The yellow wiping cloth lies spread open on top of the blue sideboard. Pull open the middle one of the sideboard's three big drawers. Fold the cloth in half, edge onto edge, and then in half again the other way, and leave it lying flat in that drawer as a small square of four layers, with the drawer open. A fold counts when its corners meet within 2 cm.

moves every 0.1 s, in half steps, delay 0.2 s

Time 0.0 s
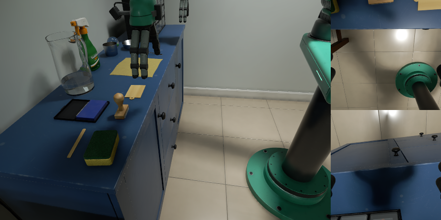C536 R523562554500600500475500403126t500425646i512574647m488574647e580476531 L486551377500600500524500597126t500575645i512426647m488426647e546464382

hold
R503504492t500506500i500494500m500494500
R511512482500500502500t500512500i500489500m500489500
R520522467501500504500t500511500i500489500m500489500
R528532452501502506500t500509499i500490499m500490499
R535544437501502506500t500507500i500489500m500489500
R538550429503502509500t500506500i500489500m500489500
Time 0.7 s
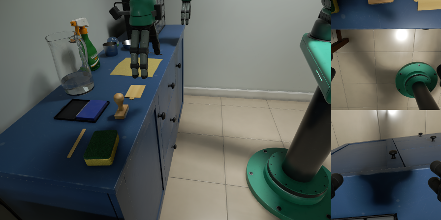C536 R527567547497600501475500403106t500438646i512561647m488561647e585473528 L486551377500600500524500597126t500575645i512426647m488426647e546464382

R536560425502500511500t500506500i500488500m500488500
R534564425502500511500t500506500i500489500m500489500
R528566428502502511500t500507500i500489500m500489500
R524570429500502510500t500508500i500488500m500488500
R517572430500502510500t500509500i500495500m500495500
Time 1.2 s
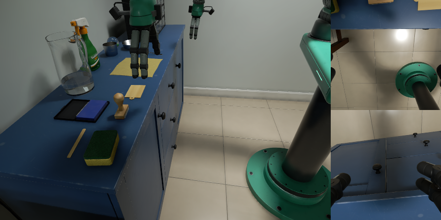C536 R536583527489599504474501404079t500447646i512544647m488544647e591472517 L486551377500600500524500597126t500575645i512426647m488426647e546465382

R513576431502500511500t500509500i500495500m500495500
R507578434502498514500t500509500i500496500m500496500
R502582438501498516500t500509500
R497584441503498517500t500504499i500495499m500495499
R493586442503498517500t500514497i500487497m500487497
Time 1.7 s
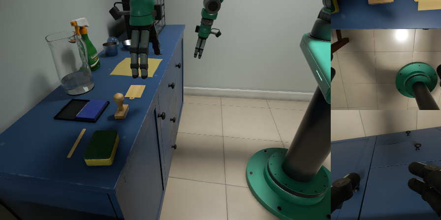C536 R539604509477597506474500404057t500461646i512535647m488535647e588482502 L486551377500600500524500597126t500575645i512426647m488426647e546464382

R487586445503498517500t500502500i500499500m500499500
R482588448503498517500i500504501m500504501
R477590452503498517500
R475590455503498517500
R472590457503496517500i500501500m500501500
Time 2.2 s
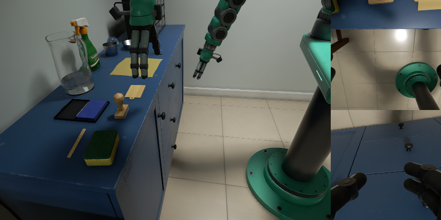C536 R535628495464593509475500403051t500465646i512533647m488533647e581504482 L486551377500600500524500597126t500575645i512426647m488426647e546464382

R470590459504496515500
R468590458504498515500e497608445
R469592456501498516500e497608459
R469592456501498516500e496608475
R469592456503496517500e488604486
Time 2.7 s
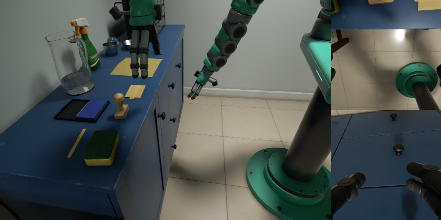C536 R526652484452587511477500403052t500465646i512534647m488534647e579532466 L486551377500600500524500597126t500575645i512426647m488426647e546464382

R471586457502496514500
R475576464502498512500
R480558472502498511500
R485540479501498508500
R490522488499500506500
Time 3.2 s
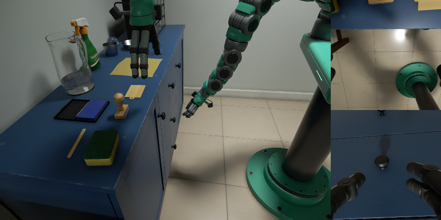C536 R520673474442580513479501402052t500465646i512534647m488534647e574555463 L486551377500600500525500597126t500575645i512426647m488426647e546464382

hold
hold
R498502502t500501500i500499500m500499500
R491508507t500503500i500498500m500498500
R482516513t500507499i500495499m500495499
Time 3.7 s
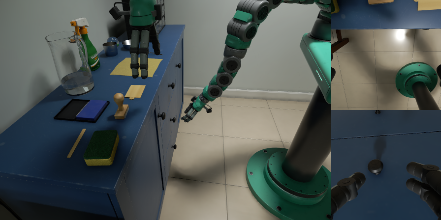C536 R518675473440579513479500402052t500465646i512534647m488534647e574559464 L486551377500600500524500597126t500575645i512426647m488426647e546464382

R468526521t500501500i500499500m500499500
R455532529
R451532530
R459534528
R467530519t500499500
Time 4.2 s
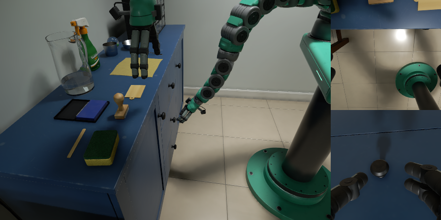C536 R509682479440579513479500402048t500467646i512532647m488532647e568567473 L486551377500600500524500597126t500575645i512426647m488426647e546464382

R473522514
R481520507
R485518504
R492512501
hold
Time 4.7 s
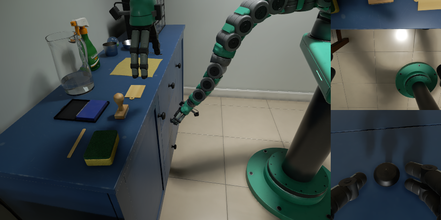C536 R502689482440579513479500402049t500467646i512532647m488532647e566575477 L486551377500600500524500597126t500575645i512426647m488426647e546464382

hold
Rt500503500i500497500m500497500
Rt500505500i500495500m500495500
Rt500505500i500495500m500495500
Rt500505500i500495500m500495500
Rt500505500i500495500m500495500
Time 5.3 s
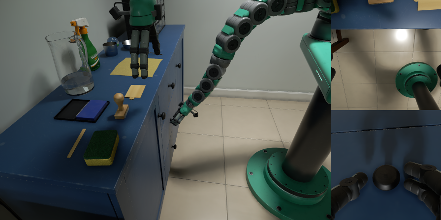C536 R502690483440579513479500402042t500470646i512529647m488529647e566575477 L486551377500600500524500597126t500575645i512426647m488426647e546464382

Rt500505500i500495500m500495500
Rt500505500i500495500m500495500
Rt500505500i500495500m500495500
Rt500500499i500499500m500495500
Rm500495500
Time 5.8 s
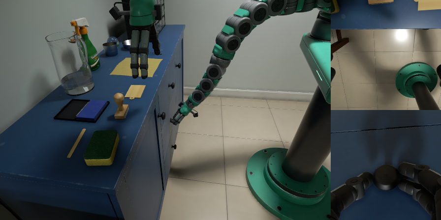C536 R502690483440579513479500402030t500476646i512523647m488522647e566575477 L486551377500600500524500597126t500575645i512426647m488426647e546464382

Rt500500499i500500499m500495500
Rm500495500
Rt500499500m500495500
Rm500494500
Rm500494499
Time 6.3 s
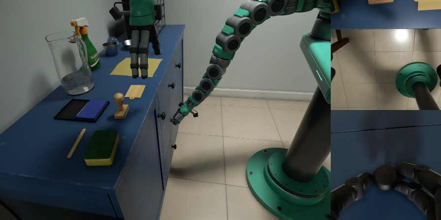C536 R502690483440579513479500402028t500475645i512523647m488516647e566575477 L486551377500600500524500597126t500575645i512426647m488426647e546464382

Rm500493499
Rm500493499
Rm500493499
Rm500492499
Rt500506499i500496499m500492497
Rt500520493i500486495m500483491
Rt500531486i500477491m500474485
Rt500532484i500475490m500472484
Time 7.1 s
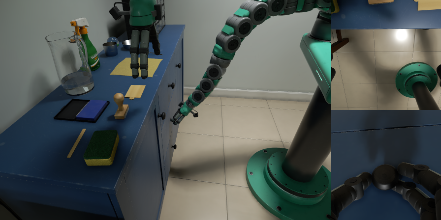C536 R502689482440579513479500402023t500476645i512521646m488511648e566575477 L486551377500600500524500597126t500575645i512426647m488426647e546464382

Ri500475490m500472484
Rm500472485
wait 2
R508500499
R521500497
R538500492
R557500487
R574500484
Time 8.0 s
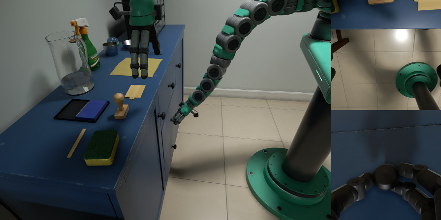C536 R504689482439579513479500402021t500478644i512521646m488510647e567575477 L486551377500600500524500597126t500575645i512426647m488426647e546464382

R586500481
R597500479
R601502478
R601500476
R601502474
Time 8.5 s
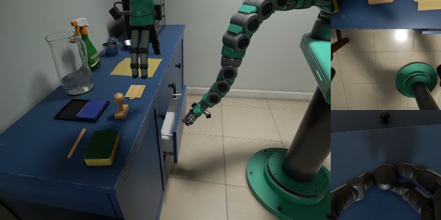C536 R525689478439579513479500402021t500477644i512520646m488509647e576572468 L486551377500600500524500597126t500575645i512426647m488426647e546465382

R601500474
R603500474
R601502474
R597500475
R587500476
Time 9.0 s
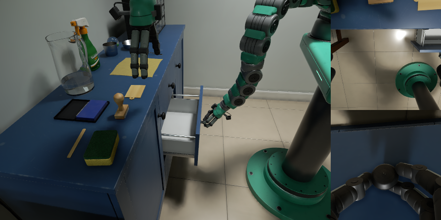C536 R552689473439579513479500402021t500476644i512520645m488508647e593573450 L486551377500600500524500597126t500575645i512426647m488426647e546465382

R574502480
R556500481
R541500484
R524500488
R511500492
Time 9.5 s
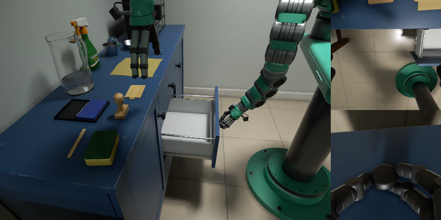C536 R571689469440579513479500402021t500475645i512519645m488507646e609576435 L486551377500600500524500597126t500575645i512426647m488426647e546464382

hold
hold
R500500500500500500500
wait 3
Rt500521492i500486495m500484492 L500500500t500495500i500505500m500505500
Rt500504499i500497499m500497499 Lt500490500i500510500m500510500
Rt500499500i500501500m500501500 Lt500488500i500512500m500512500
Rt500499500i500501500m500501500 Lt500490500i500511500m500511500
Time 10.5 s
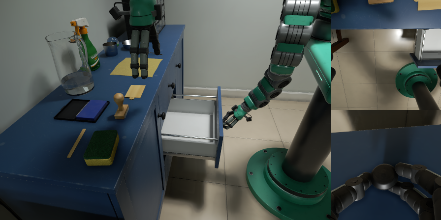C536 R573689469440579513479500402021t500476645i512519646m488508647e611576434 L486551377500600500525500597126t500572646i512429647m488429647e546464382

Rt500499500i500502500m500502500 Lt500492500i500511500m500511500
Rt500498500i500502500m500502500 Lt500494500i500511500m500511500
Rt500492500i500508500m500511500 Lt500495500i500511500m500511500
Rt500488500i500509500m500522499 L500500500t500494500i500510500m500510500
Rt500492501m500528499 Lt500493500i500504500m500504500
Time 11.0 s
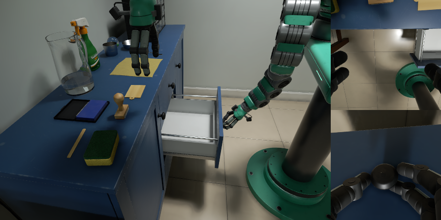C536 R573689469440579513479500402027t500472645i512523646m488510646e610576434 L486551377500600500525500597093t500557646i512447647m488447647e546464382

Rt500498500m500525498 Lt500492500i500504500m500504500
Rt500503500m500517498 Lt500498500i500501500m500501500
Rt500505500i500500501m500504500 Lt500491500i500511499m500511499
Rm500494502 Lt500499500i500501500m500501500
Rm500490502 Lt500499500i500501500m500501500
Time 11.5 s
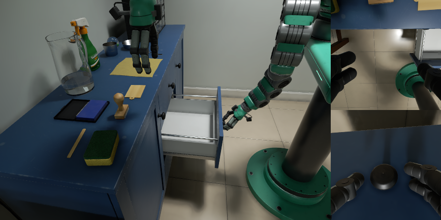C536 R573689468440579513479500402054t500465645i512531646m488541644e611576434 L486551377500600500524500597078t500550646i512455647m488455647e546464382

Rm500491501 Lt500500499i500496500m500496500
Rm500492501
R502496498
R513484494500500500500m500495500
R520470489498500498500m500499500e535480461
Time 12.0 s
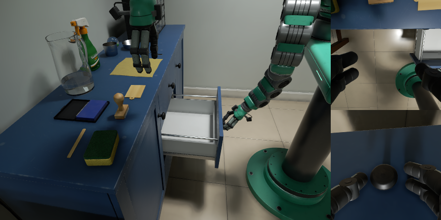C536 R573689468440579513479500402046t500468645i512531647m488532647e611576434 L486551377500600500524500597073t500546645i512456647m488456647e546464382

R524450490497502493500m500501500e536462451
R519436493496506487500m500502500e527438458
R509426497493510481500e491410482
R500424502490514474500
R497422504489518470500
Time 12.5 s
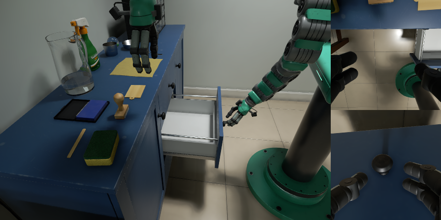C536 R578677466446583512477498403045t500468645i512531647m488530647e617563425 L486551377500600500525500597073t500546645i512456646m488456646e546464382

R492420499485518469500 L500502502500502500500
R488422500485516467500 L500504512500506502500
R481420503487516469500t500497500i500504500m500504500 L502510525499512504500
R470418507486518475500t500491500i500510500m500510500 L504514537497520506500
R462416512487522482500t500487500i500513500m500513500 L506518548497528508500
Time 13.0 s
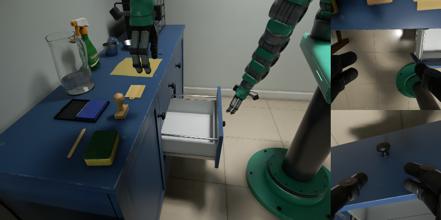C536 R578657467472596507462496408046t500468645i512531647m488531647e595527445 L486552379499600500528500596073t500546645i512456646m488456646e547464384

R453414517489528490500 L505520559496534512500
R442412519492532499500 L506524562496536512500
R434414522493534503500 L504522563496536512500
R431416523495534505500 L508526564496536510500
R436418522495534503500 L506524566496536512500
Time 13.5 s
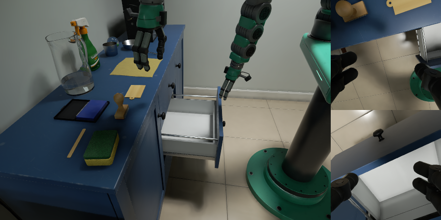C536 R567634471482598503440491420071t500455645i512543647m488543647e589501468 L487558393490600498553507584073t500546645i512456646m488456646e552463395

R434418522493534503500 L506526564498536512500
R432418521493534503500 L506524564498536512500
R436420522495534503500 L506524564496536512500
R434420522495534503500 L506526564496536510500
R432424521493534505500 L506526564496536510500
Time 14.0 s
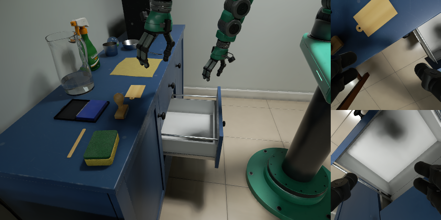C536 R549611477480598503418485444072t500455645i512544647m488544647e590485476 L488564410480598500577516561073t500546645i512456646m488456646e556463406

R430432521491532507500 L504526563498536512500
R428440517489530508500 L506528562498536512500
R431452515484530512500 L502528561496536512500
R433460513482528513500 L503530559496536510500
R435468512479526515500 L502530553498536510500
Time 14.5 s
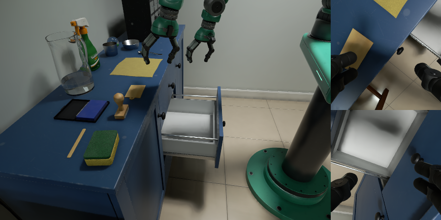C536 R529592482475597501407476473072t500455645i512544647m488544647e588477483 L489572428471595505591527532073t500546645i512456646m488456646e559467415

R432470509479526517500 L501530545500536512500
R430474509479528515500 L500530540502536512500
R428482509482526513500 L500528538502534511500
R426492506488524512500 L497524534500532510500
R428500505496520510500 L498522528500526510500
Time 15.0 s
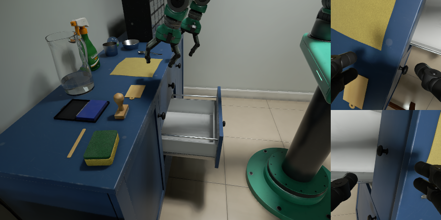C536 R511584484463592491407463503072t500455645i512544647m488544647e583478493 L489580441464592515593536500073t500546645i512456646m488456646e557472416

R445508501501514506500 L497516520501518508500
R466508499501508504500 L498512512501512504500
R484502497500504502500
L502502500500502500500
hold
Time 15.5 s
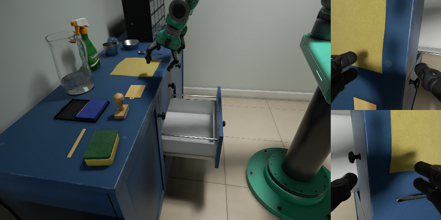C536 R496585485456590494411458517072t500455645i512544647m488544647e577484490 L488584447462590522589542483073t500546645i512456646m488456646e555476414

L500500500
R500504500t500501500 L498504500t500499500i500501500m500501500
R495516495502500502500t500506500i500496500m500496500 L494514497
R492528489t500501500i500500499m500500499 L491526494
R488538484500500502500t500506500i500495500m500495500 L489538492500500502500
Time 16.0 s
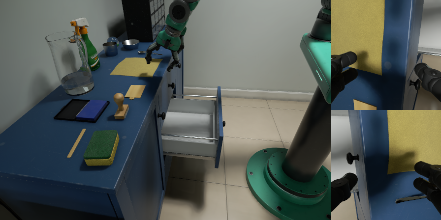C536 R496585485456590494411458517072t500455645i512544647m488544647e576485489 L488585447462590522589542482072t500545645i512456646m488456646e554477414

R488542484499500504500t500499500i500500499m500500499 L489544492
R492538489i500501500m500501500 L493538495
R495530495i500501500m500501500 L496530497
R498524498 L500524498
R500520500 L500520498
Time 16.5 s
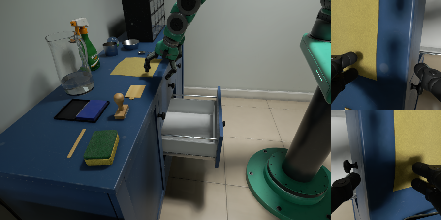C536 R493595481454589494412456517067t500458645i512542646m488542646e573492487 L486595445461590522589543482072t500545645i512456646m488456646e550485414

L500510500
R500506500
hold
Rm500496501 Lm500503501
R502504498m500495501 L502504500
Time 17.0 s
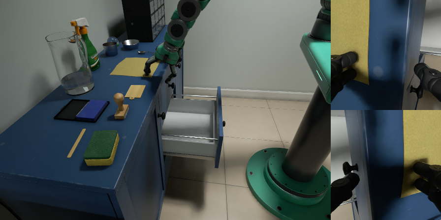C536 R493598481454588494412455517069t500457645i512542646m488545646e572494487 L486598445460589522588544482073t500545645i512457646m488454646e549486414

R511504498 L511506498m500504501
R517504497m500493501 L521506497m500505501
R523502494m500491500 L527504496
R530502493m500490500 L531504495m500510500
R534504491m500490500 L535504494m500511500
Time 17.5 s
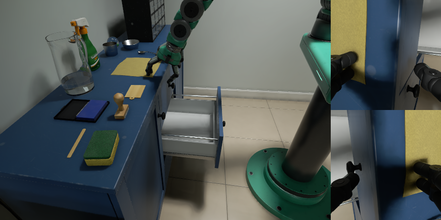C536 R496598481453588494412455517070t500457645i512542646m488546647e574492486 L489598445460589522588544482074t500545645i512456646m488451647e551485414

R536506492m500491500 L537504494
R534504493 L535504494m500511500
R530504493m500489500 L531504495
R528504492 L529504497m500512500
R521502495500500498500t500501500m500496500 L523504496500500498500t500499500m500504500
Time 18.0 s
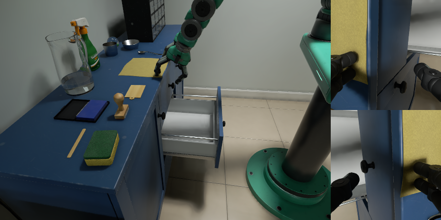C536 R505598479453588494413454517069t500457645i512542646m488544647e579489485 L498598443460589522588544482073t500545645i512456646m488454646e556482413

R508498499500500500500t500507500i500495500m500494500 L511496498t500492500i500506500m500507500
R496494501501500504500t500503500i500497500m500501500 L498492502502500502500t500497500i500503500m500501500
R488496502502500512500t500507500i500494500m500495500 L487494504504500513500t500496500i500503500m500503500
R483500503503500517500t500501500i500499500m500499500 L483500503505500519500t500487498i500510499m500510499
R485504504503500517500t500503500i500496500m500495500 L484502501503500517500t500497500i500503500m500504500
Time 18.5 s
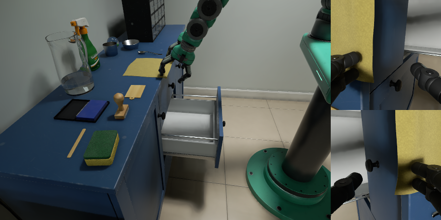C536 R506597478449586495415450516062t500462645i512538647m488542647e581488484 L500597443456587523586548483065t500540645i512460646m488457646e558481412

R488502502502500514500t500504500i500495500m500495500 L486502502502500514500t500497500i500505500m500505500
R488502502502500514500m500495500 L489502502502500514500t500501501i500500501m500500501
R486500502504500515500t500505500i500495500m500495500 L489500504504500515500t500493500i500505500m500505500
R488500502504500515500i500495500m500495500 L489500502504500515500t500498500i500503500m500503500
R488500502502502514500t500505500i500495500m500495500 L486498502504500515500t500496500i500505500m500505500
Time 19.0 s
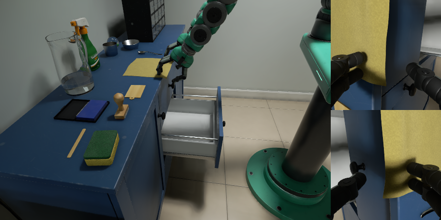C536 R502597479438578498422439514050t500467645i512533647m488535647e581491483 L496597444444579525578560484051t500533645i512466647m488464647e559485414

R489500502502502512500i500495500m500495500 L486500502504500515500t500498500i500505500m500505500
R489498502502500511500t500505500i500495500m500495500 L487498504502500512500t500496500i500505500m500505500
R491498503t500504500i500496500m500495500 L491498503501500508500t500496500i500505500m500505500
Rt500505500i500495500m500495500 L494496501t500496500i500505500m500505500
R498496500i500496500m500495500 L496496499t500496500i500505500m500505500
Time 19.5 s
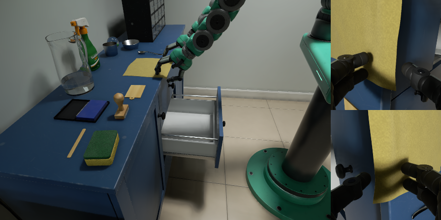C536 R499597480430572499429431514036t500474645i512526647m488528647e581493482 L492596444436572527571569486039t500528645i512473647m488471646e558488415

R500496500t500505500i500495500m500495500 L500496500t500496500i500505500m500505500
R502494500i500496500m500495500 L502496500t500496500i500505500m500505500
Rt500505500i500495500m500495500 L502496500t500496500i500505500m500505500
R502496498i500496500m500495500 L504496501t500496500i500504500m500505500
R504496499500500498500t500505500i500495500m500495500 L504496499500500498500t500496500i500505500m500505500
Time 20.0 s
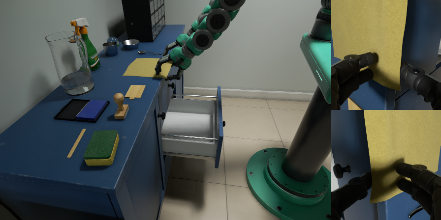C536 R499596480430572499429431514023t500480645i512519647m488521647e582493482 L492595444435571527571569486025t500522645i512480647m488478646e559487415

R504496501i500496500m500495500 L502496498499500496500t500496500i500504500m500505500
R502496500499500496500t500506498i500496498m500495498 L502496500499500496500t500496500i500505500m500505500
R502496500t500501500i500499500m500499500 L502494500501500496500t500496500i500505500m500505500
R504496499499500496500t500504500i500496500m500495500 L502494498501500496500t500496500i500505500m500505500
R504496499499500496500t500503501i500497501m500497501 L502496498499500496500t500496501i500505500m500505500
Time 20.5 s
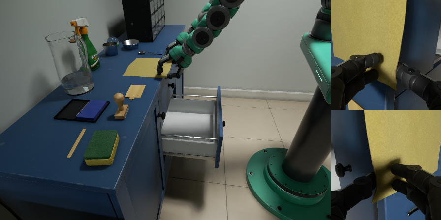C536 R499594480432573499428433514010t500487645i512513646m488514646e582491482 L493594444437573527573567486012t500515645i512487647m488485646e559485414

R502496500499500496500t500504500i500496500m500495500 L502498500t500496501i500505500m500505500
Rt500504500i500495500m500495500 L502498500t500496500i500505500m500505500
Rt500505500i500495500m500495500 Lt500495500i500505500m500505500
Ri500495500m500495500 Lt500495500i500505500m500505500
Rt500505500i500495500m500494500 Lt500495500i500505500m500505500
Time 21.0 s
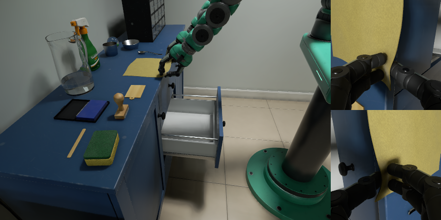C536 R500594480434575498426435515000t500492645i512508647m488509647e582490483 L493593444439574526574566486000t500509646i512494647m488492647e560484414

Rt500506500i500494500m500494500 Lt500494500i500505500m500506500
Rt500502499i500494499m500493499 Lt500494499i500503499m500505499
Rt500509496i500493497m500492497 Lt500486493i500511494m500510495
Rt500510495i500492496m500491496 Lt500490495i500509496m500508496
Ri500493497
Lt500489496i500509497m500508497
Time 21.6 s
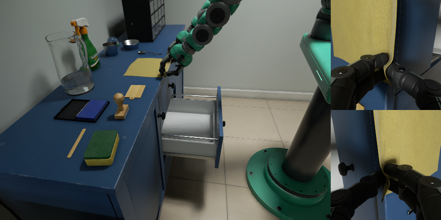C536 R500594480434575498426435514000t500493647i512505648m488506648e583490483 L494593444439574526574566485000t500507647i512496647m488495647e560484414

Rt500510496 Lt500488495i500510496m500509497
Rt500511496i500492497m500492497 Lm500509496
Rt500511495i500491496m500491496 Lt500487493i500511495m500510495
R498494500t500512495m500490496 L498494500t500486493m500511495
R496480501t500513494i500490495m500489495 L496480501t500485492i500512494
R491470503501500496500t500513494i500489495 L489470502499500496500t500484492i500513494m500512495
R486468502498500489500t500514494 L485468504498500488500
R477468504495500481500t500514493i500488495m500489495 L477470504495500479500
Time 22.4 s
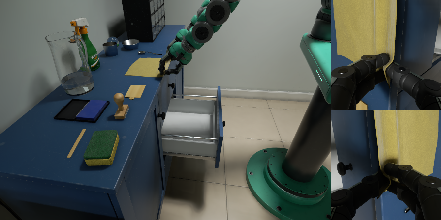C536 R500591480434575498426435515000t500494646i512506648m488505648e583488483 L493591444439575526574566485000t500507647i512497648m488496647e561483413

R470470507495500471500 L470472507495500471500t500485493
R465470506495500469500 L460470508493500466500i500512495m500511495
R460472508495500471500m500490495 L454470507493500466500t500486493i500511495
R456474507494498475500t500513494i500489495 L450472508493500470500m500510495
R454480509495498479500 L452478510494500475500e452512533
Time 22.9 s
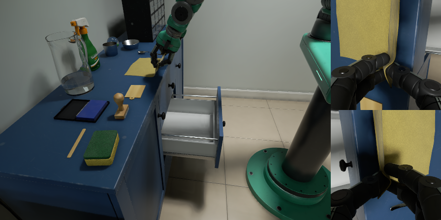C536 R492582481454589495412455517000t500494646i512506648m488504647e576484486 L484582446461589522589543483000t500507647i512497648m488496647e554476413

R454482511497500483500 L453486513496500477500e449522538
R453492515498500489500 L453494515496500477500e444536531
R453504517t500512494e462544512 L454520521495502471500t500487494m500510496e426566529
R458514520500500502500 L462538532497504467500e419586523
R468518513501500508500 L469532519498502477500
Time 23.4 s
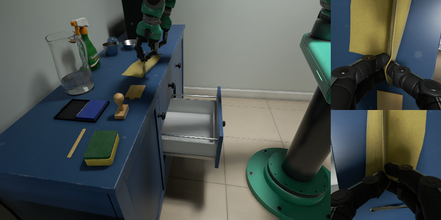C536 R480579484467594492407468518000t500494646i512506648m488504647e563494491 L472577448478596517595525482000t500507647i512497648m488496647e542481421

R481514503503500509500 L477524502498500488500
L490512498
R498502500
L500502500
hold
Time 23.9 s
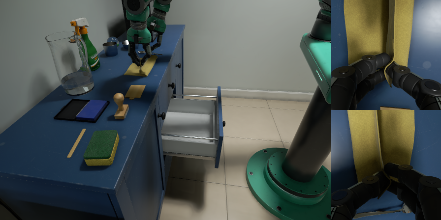C536 R475582486463592493408464517000t500494646i512506648m488504647e561498492 L468582450489598517597514480000t500507647i512497648m488496647e533492423

L498500498
hold
hold
hold
R493508503501500504500 L489508504500498502500
R489514506502500511500 L478516509501498506500
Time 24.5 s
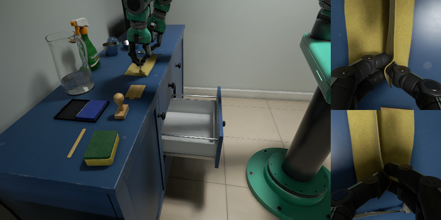C536 R475582485463592493408464517000t500494646i512506648m488504647e561498492 L468582450489598517597514480000t500507647i512497648m488496647e533492423

R482520509501500516500 L472522512501500508500
R476522510503500519500 L470522511503500509500
R478526509504500515500 L472522510501500508500
R481520505503500509500 L475518506
R479516507 L479516507
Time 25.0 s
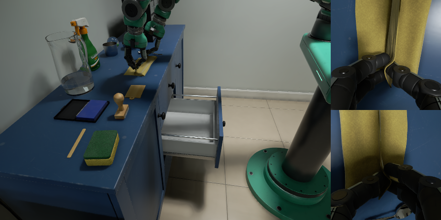C536 R470587487452587495413453516000t500494646i512506648m488504647e562501492 L461587453483597517596520481000t500507647i512497648m488496647e530498425

R483516505500500502500m500491496 L483518503502500500500i500510495
R489510502t500507496i500494497m500495497 L491510503t500492496i500505497m500505497
Rt500497498i500502498m500504498 Lt500502498i500496498m500497498
Rt500491499i500508499m500509499 Lt500508499i500490499m500491499
Rt500490500i500509500m500510500 Lt500510499i500489499m500490499
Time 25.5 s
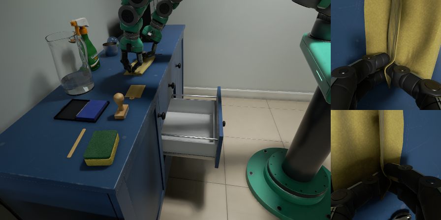C536 R466590488450586495414451516000t500494645i512506647m488505647e559506492 L457590454482597518596521481000t500507646i512496647m488495647e528503426

Li500491500m500492501
Rt500497500 L498500500t500503500i500496500
Ri500501500m500501500
R500500502t500498500i500503500m500503500 Lt500503500i500497500m500496500
R493498503499500504500t500492500i500508500m500508500 L494498501499500504500t500509500i500491500m500491500
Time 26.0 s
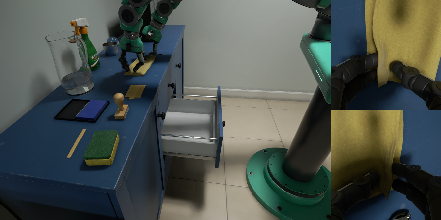C536 R466590488450586495414451516014t500484645i512514647m488515647e560506492 L457590454482597518596521481014t500516645i512485646m488485647e528503426

R488494502501500506500t500489500i500511500m500511500 L488496502501500506500t500511500i500489500m500489500
R486492502503500509500 L485494504501500506500m500492500
R488490502503500509500t500499500i500502500m500501500 L485492504501500508500t500501500i500498500m500498500
R487486504501500508500t500496500i500504500m500504500 L483490503503500509500t500504500i500495500m500495500
R485482504501500508500t500491500i500509500m500509500 L483484503503500509500t500509500i500490500m500490500
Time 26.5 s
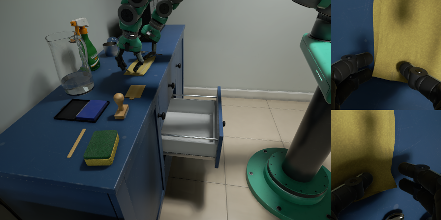C536 R463589489446584496417447516034t500474645i512524647m488525647e560506492 L454589454478596518595525481034t500526645i512475646m488475647e528503426

R489480502501500506500t500488500i500512500m500512500 L486480502501500508500t500511500i500489500m500489500
R494478501501500504500 L489476502501500506500
R502474500500500500500t500496500 L502474500
R511472498499500496500 L514472498500500498500m500499500
R521470495497500491500 L527468494497500491500
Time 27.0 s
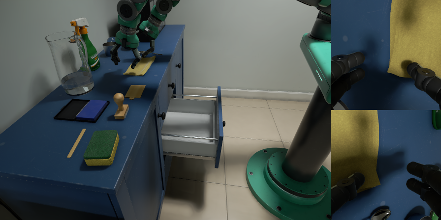C536 R461583489442581497419443515055t500463645i512535647m488535647e561503492 L451583455472594520593532482055t500537645i512465646m488464647e529500426

R527472494498500488500 L536468492498500489500
R527474494498500486500 L532470493497500491500
R521480495498500488500 L523478496499500494500
R512488498 L512490498
hold
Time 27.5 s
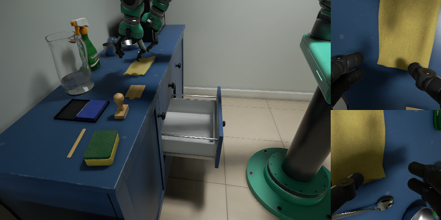C536 R467576488450586495414451516056t500463645i512536647m488536647e563496492 L458575453478596519595526481056t500537645i512464646m488464647e533491424

L500502500498500498500
hold
hold
R511494508 L500500502502496500500t500503500i500497500m500497500
R525488518 L501500504502490498500t500508500i500492500m500491500
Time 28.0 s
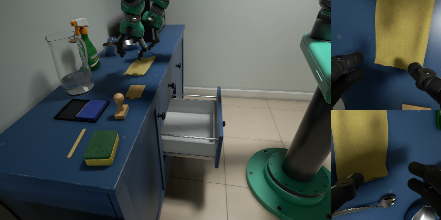C536 R468575488451587495414452516056t500463645i512536647m488536647e563496492 L459575453479596518595524481056t500537645i512464646m488464647e532491425

R544482529 L503502507502482498500t500513500i500486500m500486500
R561480538 L503504509502474498500t500515500i500485500m500485500
R574476546500498498500 L504504513504468499500i500489500
R583476552501494496500 L506504513505466497500
R587480553504486490500 L504504513505466497500
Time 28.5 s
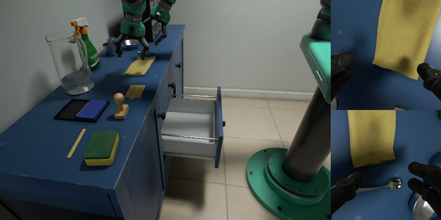C536 R481571496450587495414452516056t500463645i512536647m488536647e573483498 L460576455477596517597523501087t500553645i512448647m488448647e534491427

R589488551508476485500 L502504514504464499500
R589490551509472483500 L504504515504464499500
R591496549509472483500 L504504513504464499500
R591496549509472483500 L504504513505464497500
R591500549509470483500 L504504513505464497500
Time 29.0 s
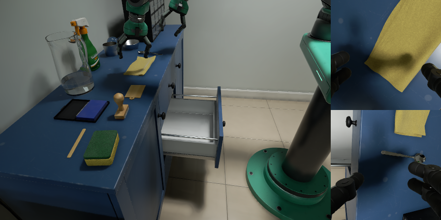C536 R505567510460591492409460495056t500463645i512536647m488536647e587470511 L461577459475596513592520534091t500555645i512446647m488447647e536491431

R591500549509470483500 L504504513505464497500
R589496551509472483500 L504504513504466499500
R580498543509474483500 L504506513504466499500
R569500537507478485500 L506506515505464497500
R550500530506484489500 L506506515505464497500
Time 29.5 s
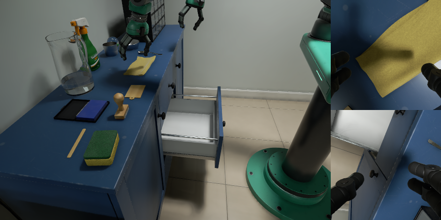C536 R530567522475596491409473469056t500463645i512536647m488536647e599464522 L462578462474596508576515563091t500555645i512446647m488447647e537492436

R533498522503490492500 L503508517505464497500
R516498511 L507512521505466495500
R505500505500498498500 L508514528503466494500
L510516528503464492500
L510518528503464492500
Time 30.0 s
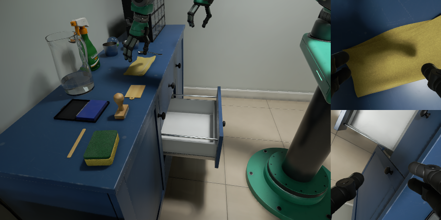C536 R538567527481598491411479460056t500463645i512536647m488536647e603462525 L463581467476597504552509585091t500555645i512446647m488447647e537496443

L506518525505466495500
L508520524505470495500
L507514517503476494500
L502512511503482496500
L501518508500490498500
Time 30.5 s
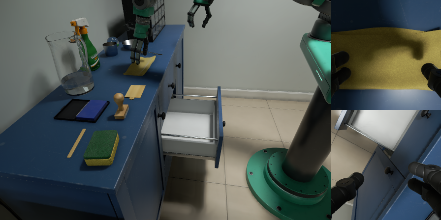C536 R538567527481598491411479460056t500463645i512536647m488536647e602462525 L466586474481598501525503597091t500555645i512446647m488447647e536503449

L503528507
L503532505500500500500
L502528500
L500514500
hold
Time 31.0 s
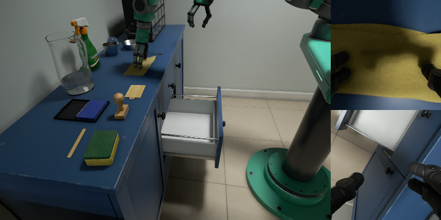C536 R538567527481598491411479460056t500463645i512536647m488536647e602462525 L466592475482598501521503598091t500555645i512446647m488447647e535507451

hold
L498504500m500499500
L498506500
hold
L500506500
L500508498498502500500t500501501
L503508494498512498500
L504508488499524496500
L504508486497530495500
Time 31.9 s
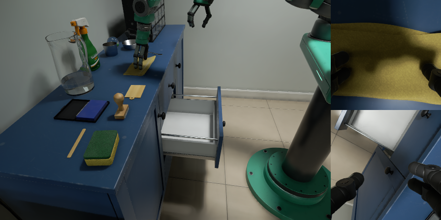C536 R538567527481598491411479460056t500463645i512536647m488536647e602462525 L466592475482598502522502597092t500556645i512446647m488446647e535507450

L506508485497532495500t500498500
L507508485497534495500m500498499
L505508485497536495500t500497500
L505506485495538495500
L506506485495538495500t500497501m500498500
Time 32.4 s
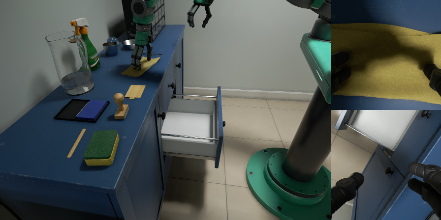C536 R538567527481598491411479460056t500463645i512536647m488536647e602462525 L468592472488599505549502587093t500557645i512446647m488447646e533506445

L508506487495540495500t500497501
L507506485495540495500t500497501m500500501
L504508486494538497500t500497500
L504508486494538497500t500497500
L506506489494540497500m500501500
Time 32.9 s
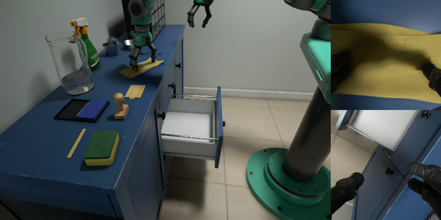C536 R538567527481598491411479460056t500463645i512536647m488536647e602462525 L470592468494600506576501565093t500556646i512446647m488445646e530507442

L508506489494540497500
L506506489496540499500
L504506488496540499500
L504504490496540499500
L503504494496538499500
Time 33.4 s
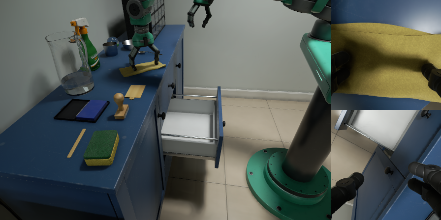C536 R538567527481598491411479460056t500463645i512536647m488536647e602462525 L471592465498600503594501535091t500554645i512446647m488446646e529508440

L501504492496536501500m500501501
L503504494498536502500t500499501
L503504494498536500500
L501504494498536500500t500500501
L501504496500534502500
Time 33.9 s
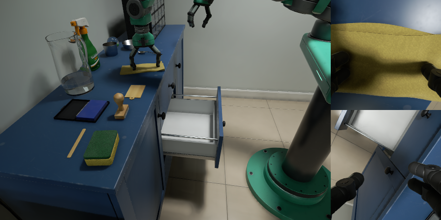C536 R538567527481598491411479460056t500463645i512536647m488536647e602462525 L472592464499600501600501502091t500554646i512446647m488446647e529508439

L500506498500530502500
L500506500500518500500t500499500m500502500
hold
hold
Lt500499500m500501500
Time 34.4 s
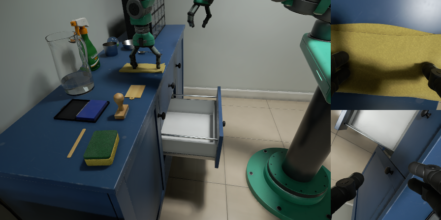C536 R538567527481598491411479460056t500463645i512536647m488536647e602462525 L472592463500600500598500480092t500555646i512446647m488446647e529508439

L500502498
L502490498
L504476501500502502500t500497500i500503500m500504500
L510470502501502508500t500492500i500509500m500508500
L518476501504500515500t500489500i500512500m500512500
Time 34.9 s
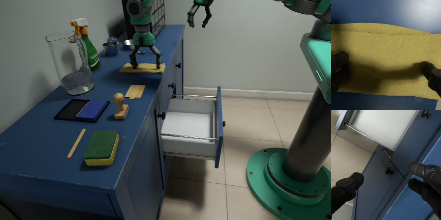C536 R538567527481598491411479460056t500463645i512536647m488536647e602462525 L473590463499600500598501479090t500554646i512447646m488447647e530506438

L528484501505500519500t500491500i500512500m500512500
L533490499505500521500t500494500i500512500m500512500
L535492498504500523500t500496500i500511500m500511500e566448503
L536494500506500525500t500495500i500505500m500505500e577456512
L541498495505498529500t500492500i500504500m500504500e586460520
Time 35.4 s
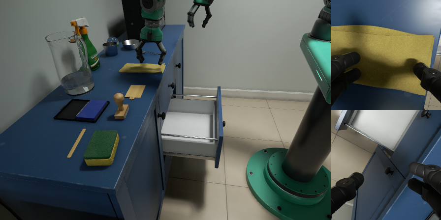C536 R538567527481598491411479460056t500463645i512536647m488536647e602462525 L479586464482598504596518479062t500543646i512464647m488464647e544488439

R500498500 L545494499507500532500t500498500e591464529
L545496495507500532500t500495499i500506499m500506499e588472530
L545496495505498531500t500496500i500501500m500501500
L541496495505498529500t500496500i500502500m500502500
L535498499504500523500i500499500m500498500
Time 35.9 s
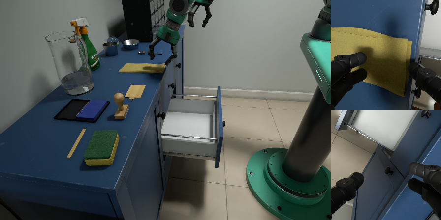C536 R538567527481598491411479460056t500463645i512536647m488536647e602462525 L490585462455589510587546482049t500535645i512469646m488470646e567480445

L528498501501500516500i500499500m500499500
L516500501500500510500
R500500500 L506502501
hold
L500500500
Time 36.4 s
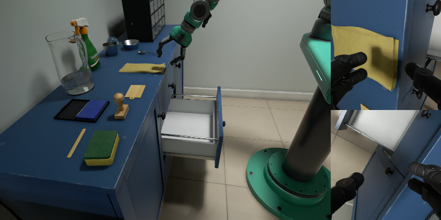C536 R538567527481598491411479460056t500463645i512536647m488536647e602462525 L496584462443581512579559483048t500533646i512468646m488468646e574478446

hold
L498506498
L495518491500502500500
L492532485500504500500
L491542480500504500500
L493544481500504500500
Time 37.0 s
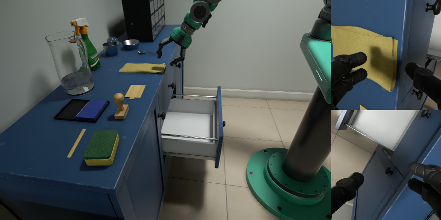C536 R538567527481598491411479460056t500463645i512536647m488536647e602462525 L495587461443581512579559482048t500533646i512468646m488468646e571480444

L494536487
L497528493
L501526496
L502520498
L500510500
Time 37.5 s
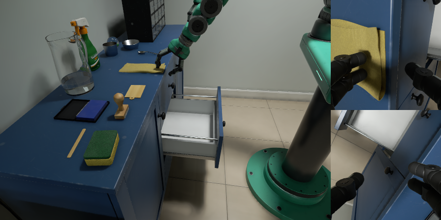C536 R538567527481598491411479460056t500463645i512536647m488536647e602462525 L494596458443581514579559481048t500533646i512468646m488468646e565485440

L500506500
hold
hold
L508506499i500502501
L517506497m500502501
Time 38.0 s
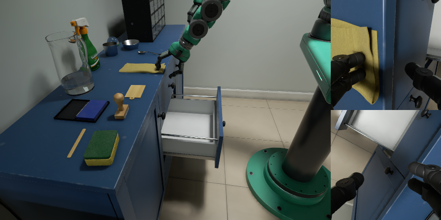C536 R538567527481598491411479460056t500463645i512536647m488536647e602462525 L494598458443581514578559481050t500533646i512466646m488467646e564487440

L521506495i500504501
L523504496i500506500m500505500
L523504496i500508499m500507500
L521504495t500497500i500503499m500505499
L510498500500500500500t500499500m500502499
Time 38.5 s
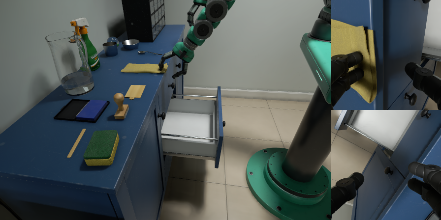C536 R538567527481598491411479460056t500463645i512536647m488536647e602462525 L499598456442580514578560481052t500533646i512464648m488464647e566486439

L497492504501500506500t500492498i500507498m500507498
L481494507504502515500t500498500i500503500m500502500
L468498507506502523500t500495500i500505500m500505500
L475498506503500517500i500504501m500504501
L485494504t500496500i500507500m500507500
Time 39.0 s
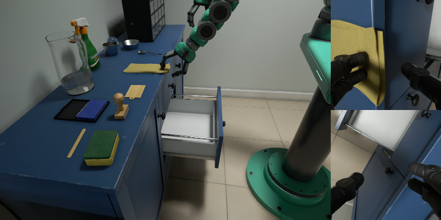C536 R538567527481598491411479460056t500463645i512536647m488536647e602462525 L496597457435574516572567482043t500528645i512469647m488468646e566488438

Lt500496500
L498496500t500496500i500505500m500505500
L500496500t500496500i500505500m500505500
L502494500t500496500i500505500m500505500
L504494499t500496500i500505500m500505500
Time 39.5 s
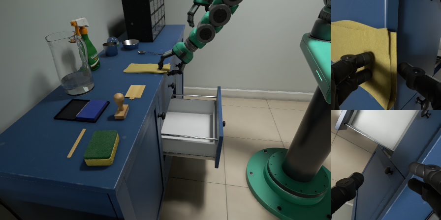C536 R538567527481598491411479460056t500463645i512536647m488536647e602462525 L495596458433572516570569482028t500522645i512477647m488477647e566488439

Lt500496500i500505500m500505500
L502496500500500498500t500496500i500505500m500505500
L502494500501500496500t500496500i500505500m500505500
L502494498499500496500t500496500i500505500m500505500
L502494498499500496500t500496500i500505500m500505500
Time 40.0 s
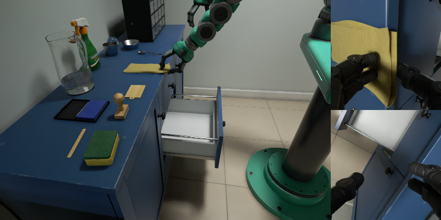C536 R538567527481598491411479460056t500463645i512536647m488536647e602462525 L495595458433573516570569482016t500517645i512483647m488483647e567487439

L502494500499500496500t500496500i500505500m500505500
L502496500499500496500t500496500i500505500m500505500
Lt500496500i500505500m500505500
Lt500496500i500506500m500505500
Lt500496501i500506500m500506500
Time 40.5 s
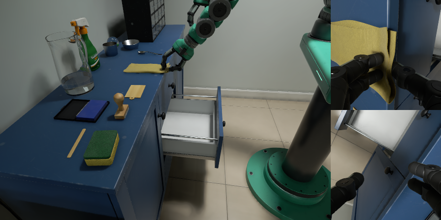C536 R538567527481598491411479460056t500463645i512536647m488536647e602462525 L496594457436575516573566482002t500510645i512491647m488491647e568485439

Lt500495500i500507499m500506499
Lt500493499i500508499m500507499
Lt500492496i500507497m500507497
L502500500t500485493i500512494m500512495
L502488500t500489495i500509496m500509496
L500470498
L500452498499502496500i500509497m500508497
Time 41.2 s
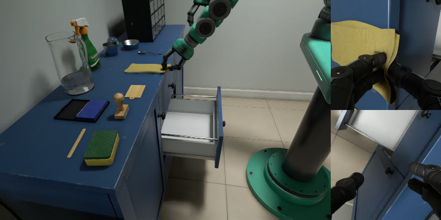C536 R538567527481598491411479460056t500463645i512536647m488536647e602462525 L496593457436575516573566482000t500508646i512494648m488493648e568484439

L502438500497504491500t500490496i500510496
L502418500496506487500t500489495m500509496
L502402498495508483500t500488494i500511495
L502392498493510481500t500487494m500510495
L504392499493512479500i500512494m500511495
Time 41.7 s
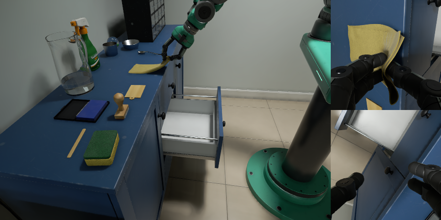C536 R538567527481598491411479460056t500463645i512536647m488536647e602462525 L497579457441579516576562478000t500508646i512494648m488494647e574473436

L518402501493516479500i500512495
L530420503491520478500m500510496
L534448505491526482500i500511495
L534476503492532487500
L534492503494536489500
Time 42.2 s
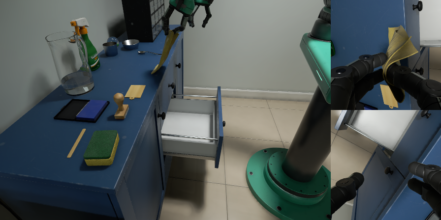C536 R538567527481598491411479460056t500463645i512536647m488536647e602462525 L502552458459590517581544462000t500507646i512494648m488495647e581453429

L536494506493536491500e499490482
L539498506493536491500
L544504505491536491500
L541508507491536491500
L538512506493536491500
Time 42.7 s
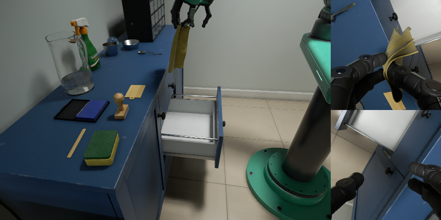C536 R538567527481598491411479460056t500463645i512536647m488536647e602462525 L513550459474594522568534435000t500507646i512494648m488495647e581450424

L536520506493536491500
L533528507493536493500
L531552507495536495500
L531576509494536497500
L525596508494536497500
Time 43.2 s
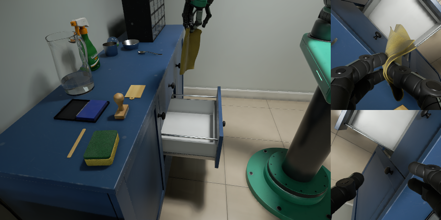C536 R538567527481598491411479460056t500463645i512536647m488536647e602462525 L523556461488597521544525414000t500507646i512494648m488495647e577453422

L517606507496536497500
L511608508498534500500
L509604508498534502500
L511606508496536499500
L509604508496534499500
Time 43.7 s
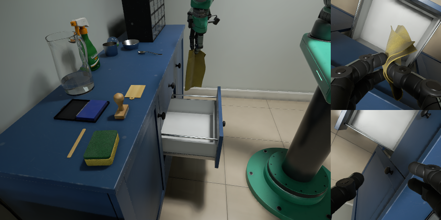C536 R538567527481598491411479460056t500463645i512536647m488536647e602462525 L529583463496598520513521403000t500507646i512494648m488495647e565470425

L509606506496534501500
L509606506498534502500
L507606505500522500500
L504608503502510500500
L502606500504502501500
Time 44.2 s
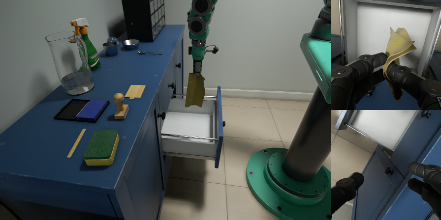C536 R538567527481598491411479460056t500463645i512536647m488536647e602462525 L531612465503598517482518403000t500507646i512494648m488495647e553492431

L500606500506500501500
L500606500
L500606500504498501500
L500596500506498501500
L502582498
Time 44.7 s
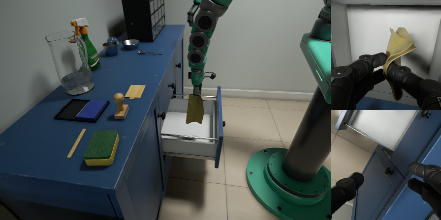C536 R538567527481598491411479460056t500463645i512536647m488536647e602462525 L531641465505598520480521404000t500507646i512494648m488495647e545518432

L500560500502500500500
L500540500502500500500
L500518500
hold
hold
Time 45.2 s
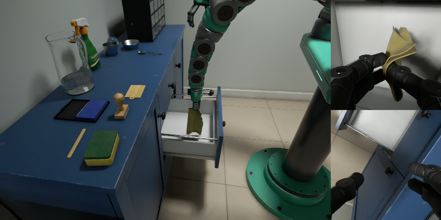C536 R538567527481598491411479460056t500463645i512536647m488536647e602462525 L531658464505597523480524405000t500507646i512494648m488495647e545532431

hold
hold
hold
L503514509
L503528517
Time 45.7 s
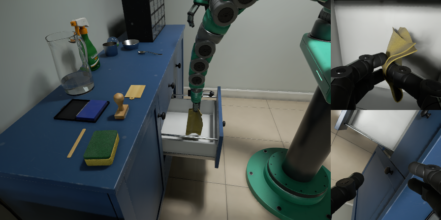C536 R538567527481598491411479460056t500463645i512536647m488536647e602462525 L531658465505597523480524405000t500507646i512494648m488495647e545532431

L506538527
L505540533
L506538539
L509538542
L509540544
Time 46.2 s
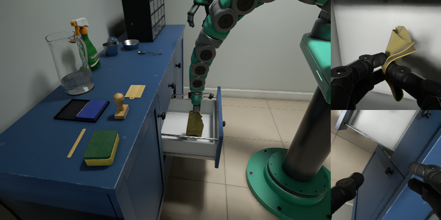C536 R538567527481598491411479460056t500463645i512536647m488536647e602462525 L533667471505597523480524405000t500507646i512494648m488495647e548541441

L507540546502500502500
L509544544504500501500
L509546542
L507544542504500501500
L510544540
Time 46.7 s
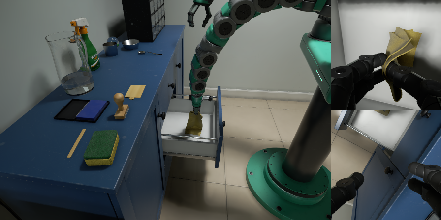C536 R538567527481598491411479460056t500463645i512536647m488536647e602462525 L535678483505597525480525405000t500507646i512494648m488495647e554554456

L507536532
L504526525502500500500
L502514512
L501504504
hold
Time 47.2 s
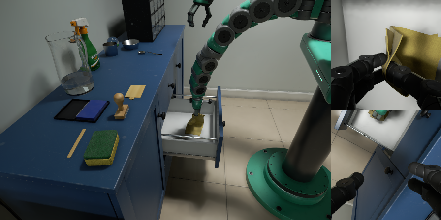C536 R538567527481598491411479460056t500463645i512536647m488536647e602462525 L537688492506596526480527406000t500507646i512494648m488495647e558563464

L502500500
hold
L500498502
L500494510
L501490520
L499490530
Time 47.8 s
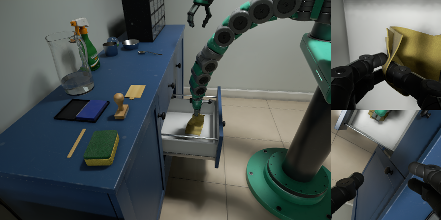C536 R538567527481598491411479460056t500463645i512536647m488536647e602462525 L537687493506596526480527406000t500507646i512494648m488495647e558563465

L501490535
L502494535502500500500
L503498533504500501500
L501504531506500499500
L501506529506500499500
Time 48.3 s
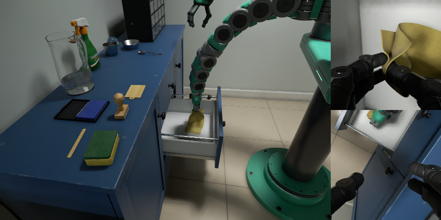C536 R538567527481598491411479460056t500463645i512536647m488536647e602462525 L537685501505596527480528406000t500507646i512494648m488495647e559562469

L500506526506500499500
L498504522
L497504506500500502500
L496502489496498501500
L495502479491498503500
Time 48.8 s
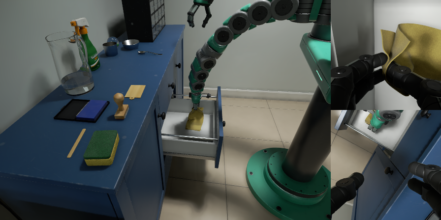C536 R538567527481598491411479460056t500463645i512536647m488536647e602462525 L537687507506595531480531407000t500507646i512494648m488495647e561565473

L494502475488500502500
L495502479489502502500
L497500483492500501500
hold
L498500498498500502500
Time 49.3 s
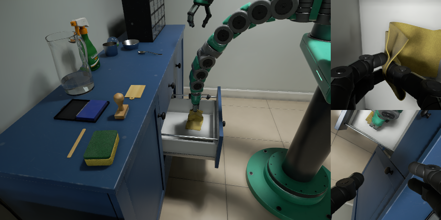C536 R538567527481598491411479460056t500463645i512536647m488536647e602462525 L536687501504597523480523405000t500507646i512494648m488495647e560564473

hold
hold
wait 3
L499486494
L499472484
L494454475e491456470
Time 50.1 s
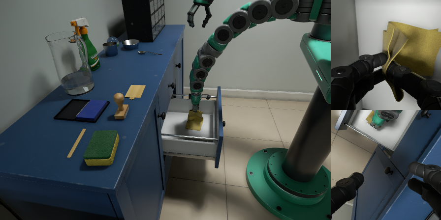C536 R538567527481598491411479460056t500463645i512536647m488536647e602462525 L536687501504598522480522404000t500507646i512494648m488495647e560562473

L493442466e488444462
L491436456e484436449
L488432451
L483432441
L480436434
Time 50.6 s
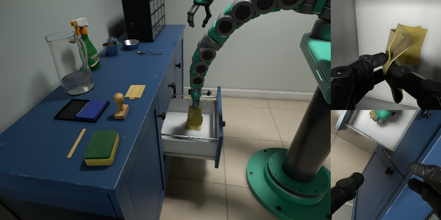C536 R538567527481598491411479460056t500463645i512536647m488536647e602462525 L534673492503597522480522405000t500507646i512494648m488495647e557547461

L478448422498500498500
L476460413
L477478407496500499500e483480416
L479494405494500499500
L482504408494500501500e476496433
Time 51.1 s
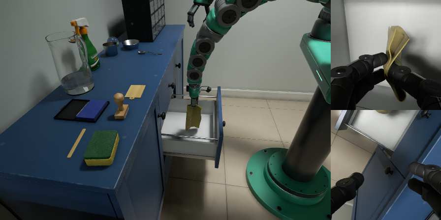C536 R538567527481598491411479460056t500463645i512536647m488536647e602462525 L529658472504598522480522404000t500507646i512494648m488495647e550534437

L483506416494500501500e465492438
L487504433e467492454
L491504454496500499500e478496470
L500512490
L505522521
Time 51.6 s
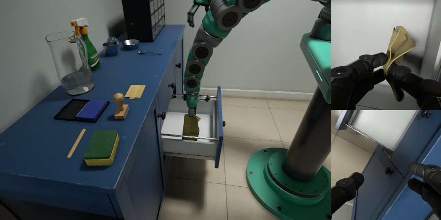C536 R538567527481598491411479460056t500463645i512536647m488536647e602462525 L524659451503598518480518404000t500507646i512494648m488495647e544533423

L507532542498500500500
L512538551496502499500
L511538556494500501500
L510540560491500505500
L512542561489500504500
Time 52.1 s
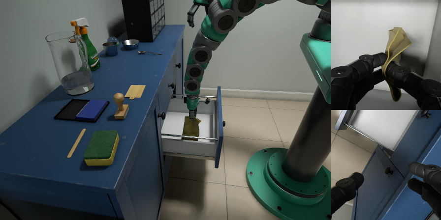C536 R538567527481598491411479460056t500463645i512536647m488536647e602462525 L526667459504599515480515403000t500507646i512494648m488495647e546540438

L512542561489500502500
L513542559489500502500
L513544559491500505500
L511544558491500505500
L511548555489500502500
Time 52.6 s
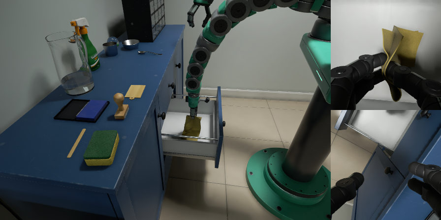C536 R538567527481598491411479460056t500463645i512536647m488536647e602462525 L529678475501600505480505402000t500507646i512494648m488495647e553552462

L509548556489500502500
L510550552491500503500e546564566
L511550546491500503500e544566554
L509548542493500503500
L508546540495500503500
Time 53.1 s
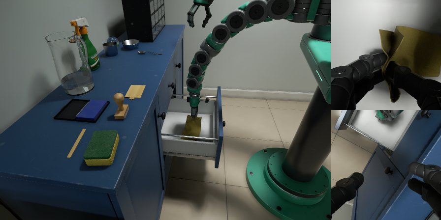C536 R538567527481598491411479460056t500463645i512536647m488536647e602462525 L532691490500600496480496402000t500507646i512494648m488495647e563569480

L509546534
L506538527498500502500e506542513
L505526517e491524505
L502504502504500501500e475490490
L496482487512500500500e464460472
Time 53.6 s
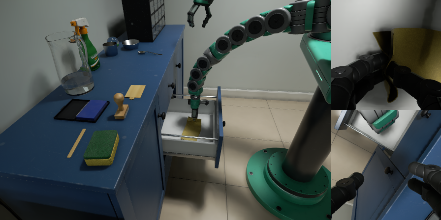C536 R538567527481598491411479460056t500463645i512536647m488536647e602462525 L534703498498600491480491402000t500507646i512494648m488495647e567582486

L494462475517500497500e453438454
L493452468521500495500e445430440
L492454460523500494500e441436426
L489458454523500494500
L490466450523500494500
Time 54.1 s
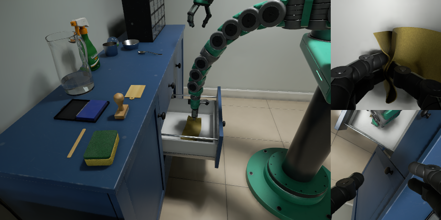C536 R538567527481598491411479460056t500463645i512536647m488536647e602462525 L534695494500600504480504402000t500507646i512494648m488495647e555567474

L486470451523500494500
L493482456517500493500
L491488470513500496500
L496494485
hold
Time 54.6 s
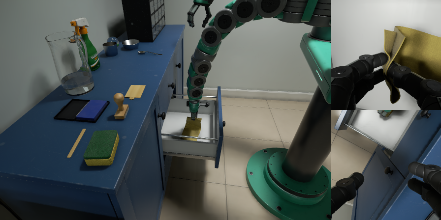C536 R538567527481598491411479460056t500463645i512536647m488536647e602462525 L531688482504597523481523405000t500507646i512494648m488495647e544560455

hold
hold
L500500500502500500500
hold
hold
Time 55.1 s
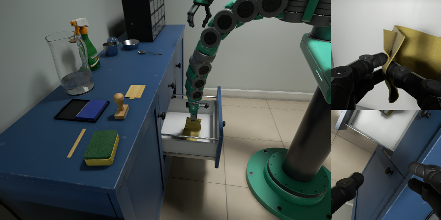C536 R538567527481598491411479460056t500463645i512536647m488536647e602462525 L531687481505597525481525405000t500507646i512494648m488495647e543560453

hold
L497502493502504498500
L490504484506508499500
L484510475511512498500
L479516468513516496500
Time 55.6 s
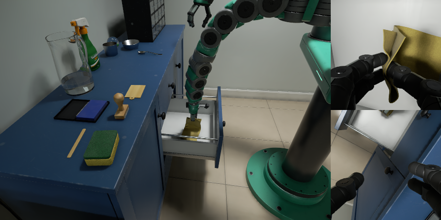C536 R538567527481598491411479460056t500463645i512536647m488536647e602462525 L530687481505596526480526406000t500507646i512494648m488495647e543560453

L475520466515518494500
L479522466515518494500
L484524471513512496500
L486526475511506498500
L491532478509502497500
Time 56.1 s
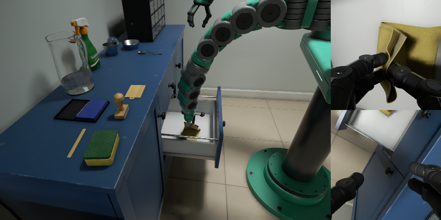C536 R538567527481598491411479460056t500463645i512536647m488536647e602462525 L525692472514592536467539414000t500507646i512494648m488495647e536570438

L493536479509500497500
L489536480509500497500
L493536483509500497500
L496532485506498499500
L494524489504498499500t500488495m500509496
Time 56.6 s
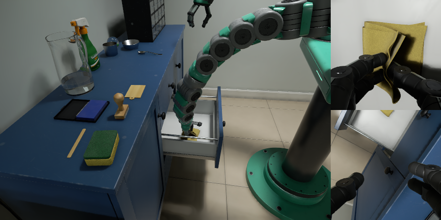C536 R538567527481598491411479460056t500463645i512536647m488536647e602462525 L523701467518588543467547418000t500507646i512494648m488495647e535583431

L497514493t500493496i500506496m500504497
L503506496502500500500t500503498i500496498m500495498
Lt500510499i500490499m500489499
Lt500512500i500489500m500489500
Lt500509501
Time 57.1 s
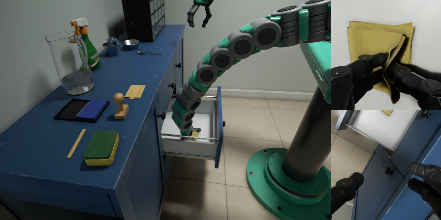C536 R538567527481598491411479460056t500463645i512536647m488536647e602462525 L522705465518587546468550420000t500508645i512492646m488493646e535587428

Lt500504500i500496500
Lt500501500i500499500
L500500498t500503500i500497500m500497500
L497494491t500507501i500494500m500494500
L493488483t500508501
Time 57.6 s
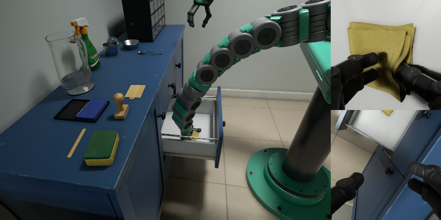C536 R538567527481598491411479460056t500463645i512536647m488536647e602462525 L522705465518587546468550420019t500518645i512482647m488482647e535587428

L491482478
L496480477t500502500i500498500m500498500
L499478484494500499500t500505500i500493500m500493500
L501474492488496498500t500510500i500488500m500488500
L510464500480494497500t500511500i500488500m500488500
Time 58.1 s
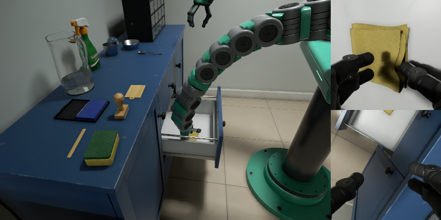C536 R538567527481598491411479460056t500463645i512536647m488536647e602462525 L521701459518587545468549419034t500526646i512476647m488476647e533582425

L522456504472492496500
L527448508466490495500
L526442512464490494500
L525448510466490495500
L519454507470492495500
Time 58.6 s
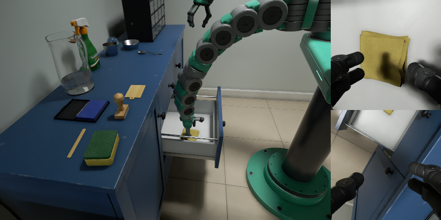C536 R538567527481598491411479460056t500463645i512536647m488536647e602462525 L526689460519595524477528407056t500537646i512464647m488464647e535563437

L515468505479494495500
L511478506486496496500
L506490501492498499500
L502498500496500499500
hold
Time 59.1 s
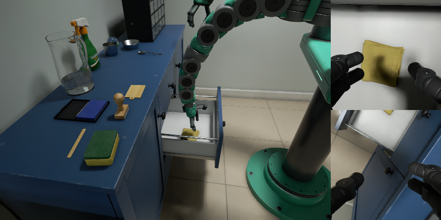C536 R538567527481598491411479460056t500463645i512536647m488536647e602462525 L530681461520598508482512402056t500537646i512464647m488464647e538554446

hold
L502486502t500502500i500497500m500497500
L501468506499500504500t500508500i500492500m500492500
L498448510501498506500t500513500i500487500m500487500
L498430514501498508500t500514500i500486500m500486500
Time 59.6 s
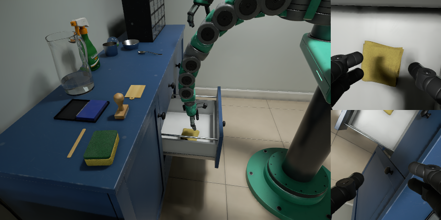C536 R538567527481598491411479460056t500463645i512536647m488536647e602462525 L530678461519598508482511402061t500540646i512461647m488461647e538551446

L495412519500498510500
L499406520500498510500
L495400519502498511500
L498402514501498508500
L493398507500498510500i500499500m500499500
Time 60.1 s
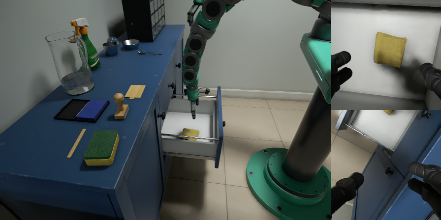C536 R538567527481598491411479460056t500463645i512536647m488536647e602462525 L529655466510599509483511402088t500553646i512448647m488448647e543527446

L493400495500498510500
L491404480499492506500
L485404469499484504500
L483414453498480500500
L483420445498478500500
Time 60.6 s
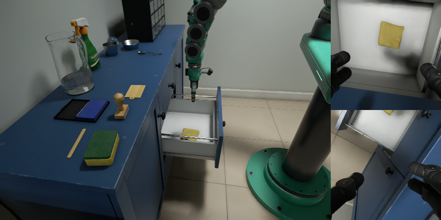C536 R538567527481598491411479460056t500463645i512536647m488536647e602462525 L527628463500600510489510401089t500553646i512447647m488447647e551502441

L480426436496478499500
L479430432496480499500
L482440438496482497500
L482448446498484498500
L486460461498488500500
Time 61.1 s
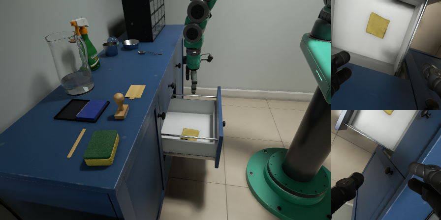C536 R538567527481598491411479460056t500463645i512536647m488536647e602462525 L522608446499600508508508401089t500553646i512447647m488447647e554485427

L492476474498492500500
L496490487
hold
hold
hold
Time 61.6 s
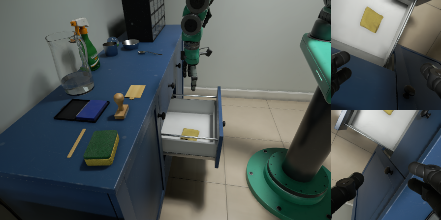C536 R538567527481598491411479460056t500463645i512536647m488536647e602462525 L520602440499600507514507401089t500553646i512447647m488447647e555481423

hold
hold
hold
hold
hold
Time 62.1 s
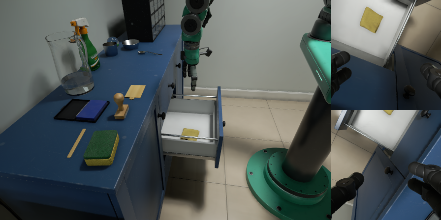C536 R538567527481598491411479460056t500463645i512536647m488536647e602462525 L520602440499600507514507401089t500553646i512447647m488447647e555481423

hold
hold
hold
hold
hold
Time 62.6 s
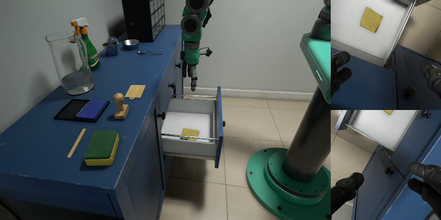C536 R538567527481598491411479460056t500463645i512536647m488536647e602462525 L520602440499600507514507401089t500553646i512447647m488447647e555481423

done
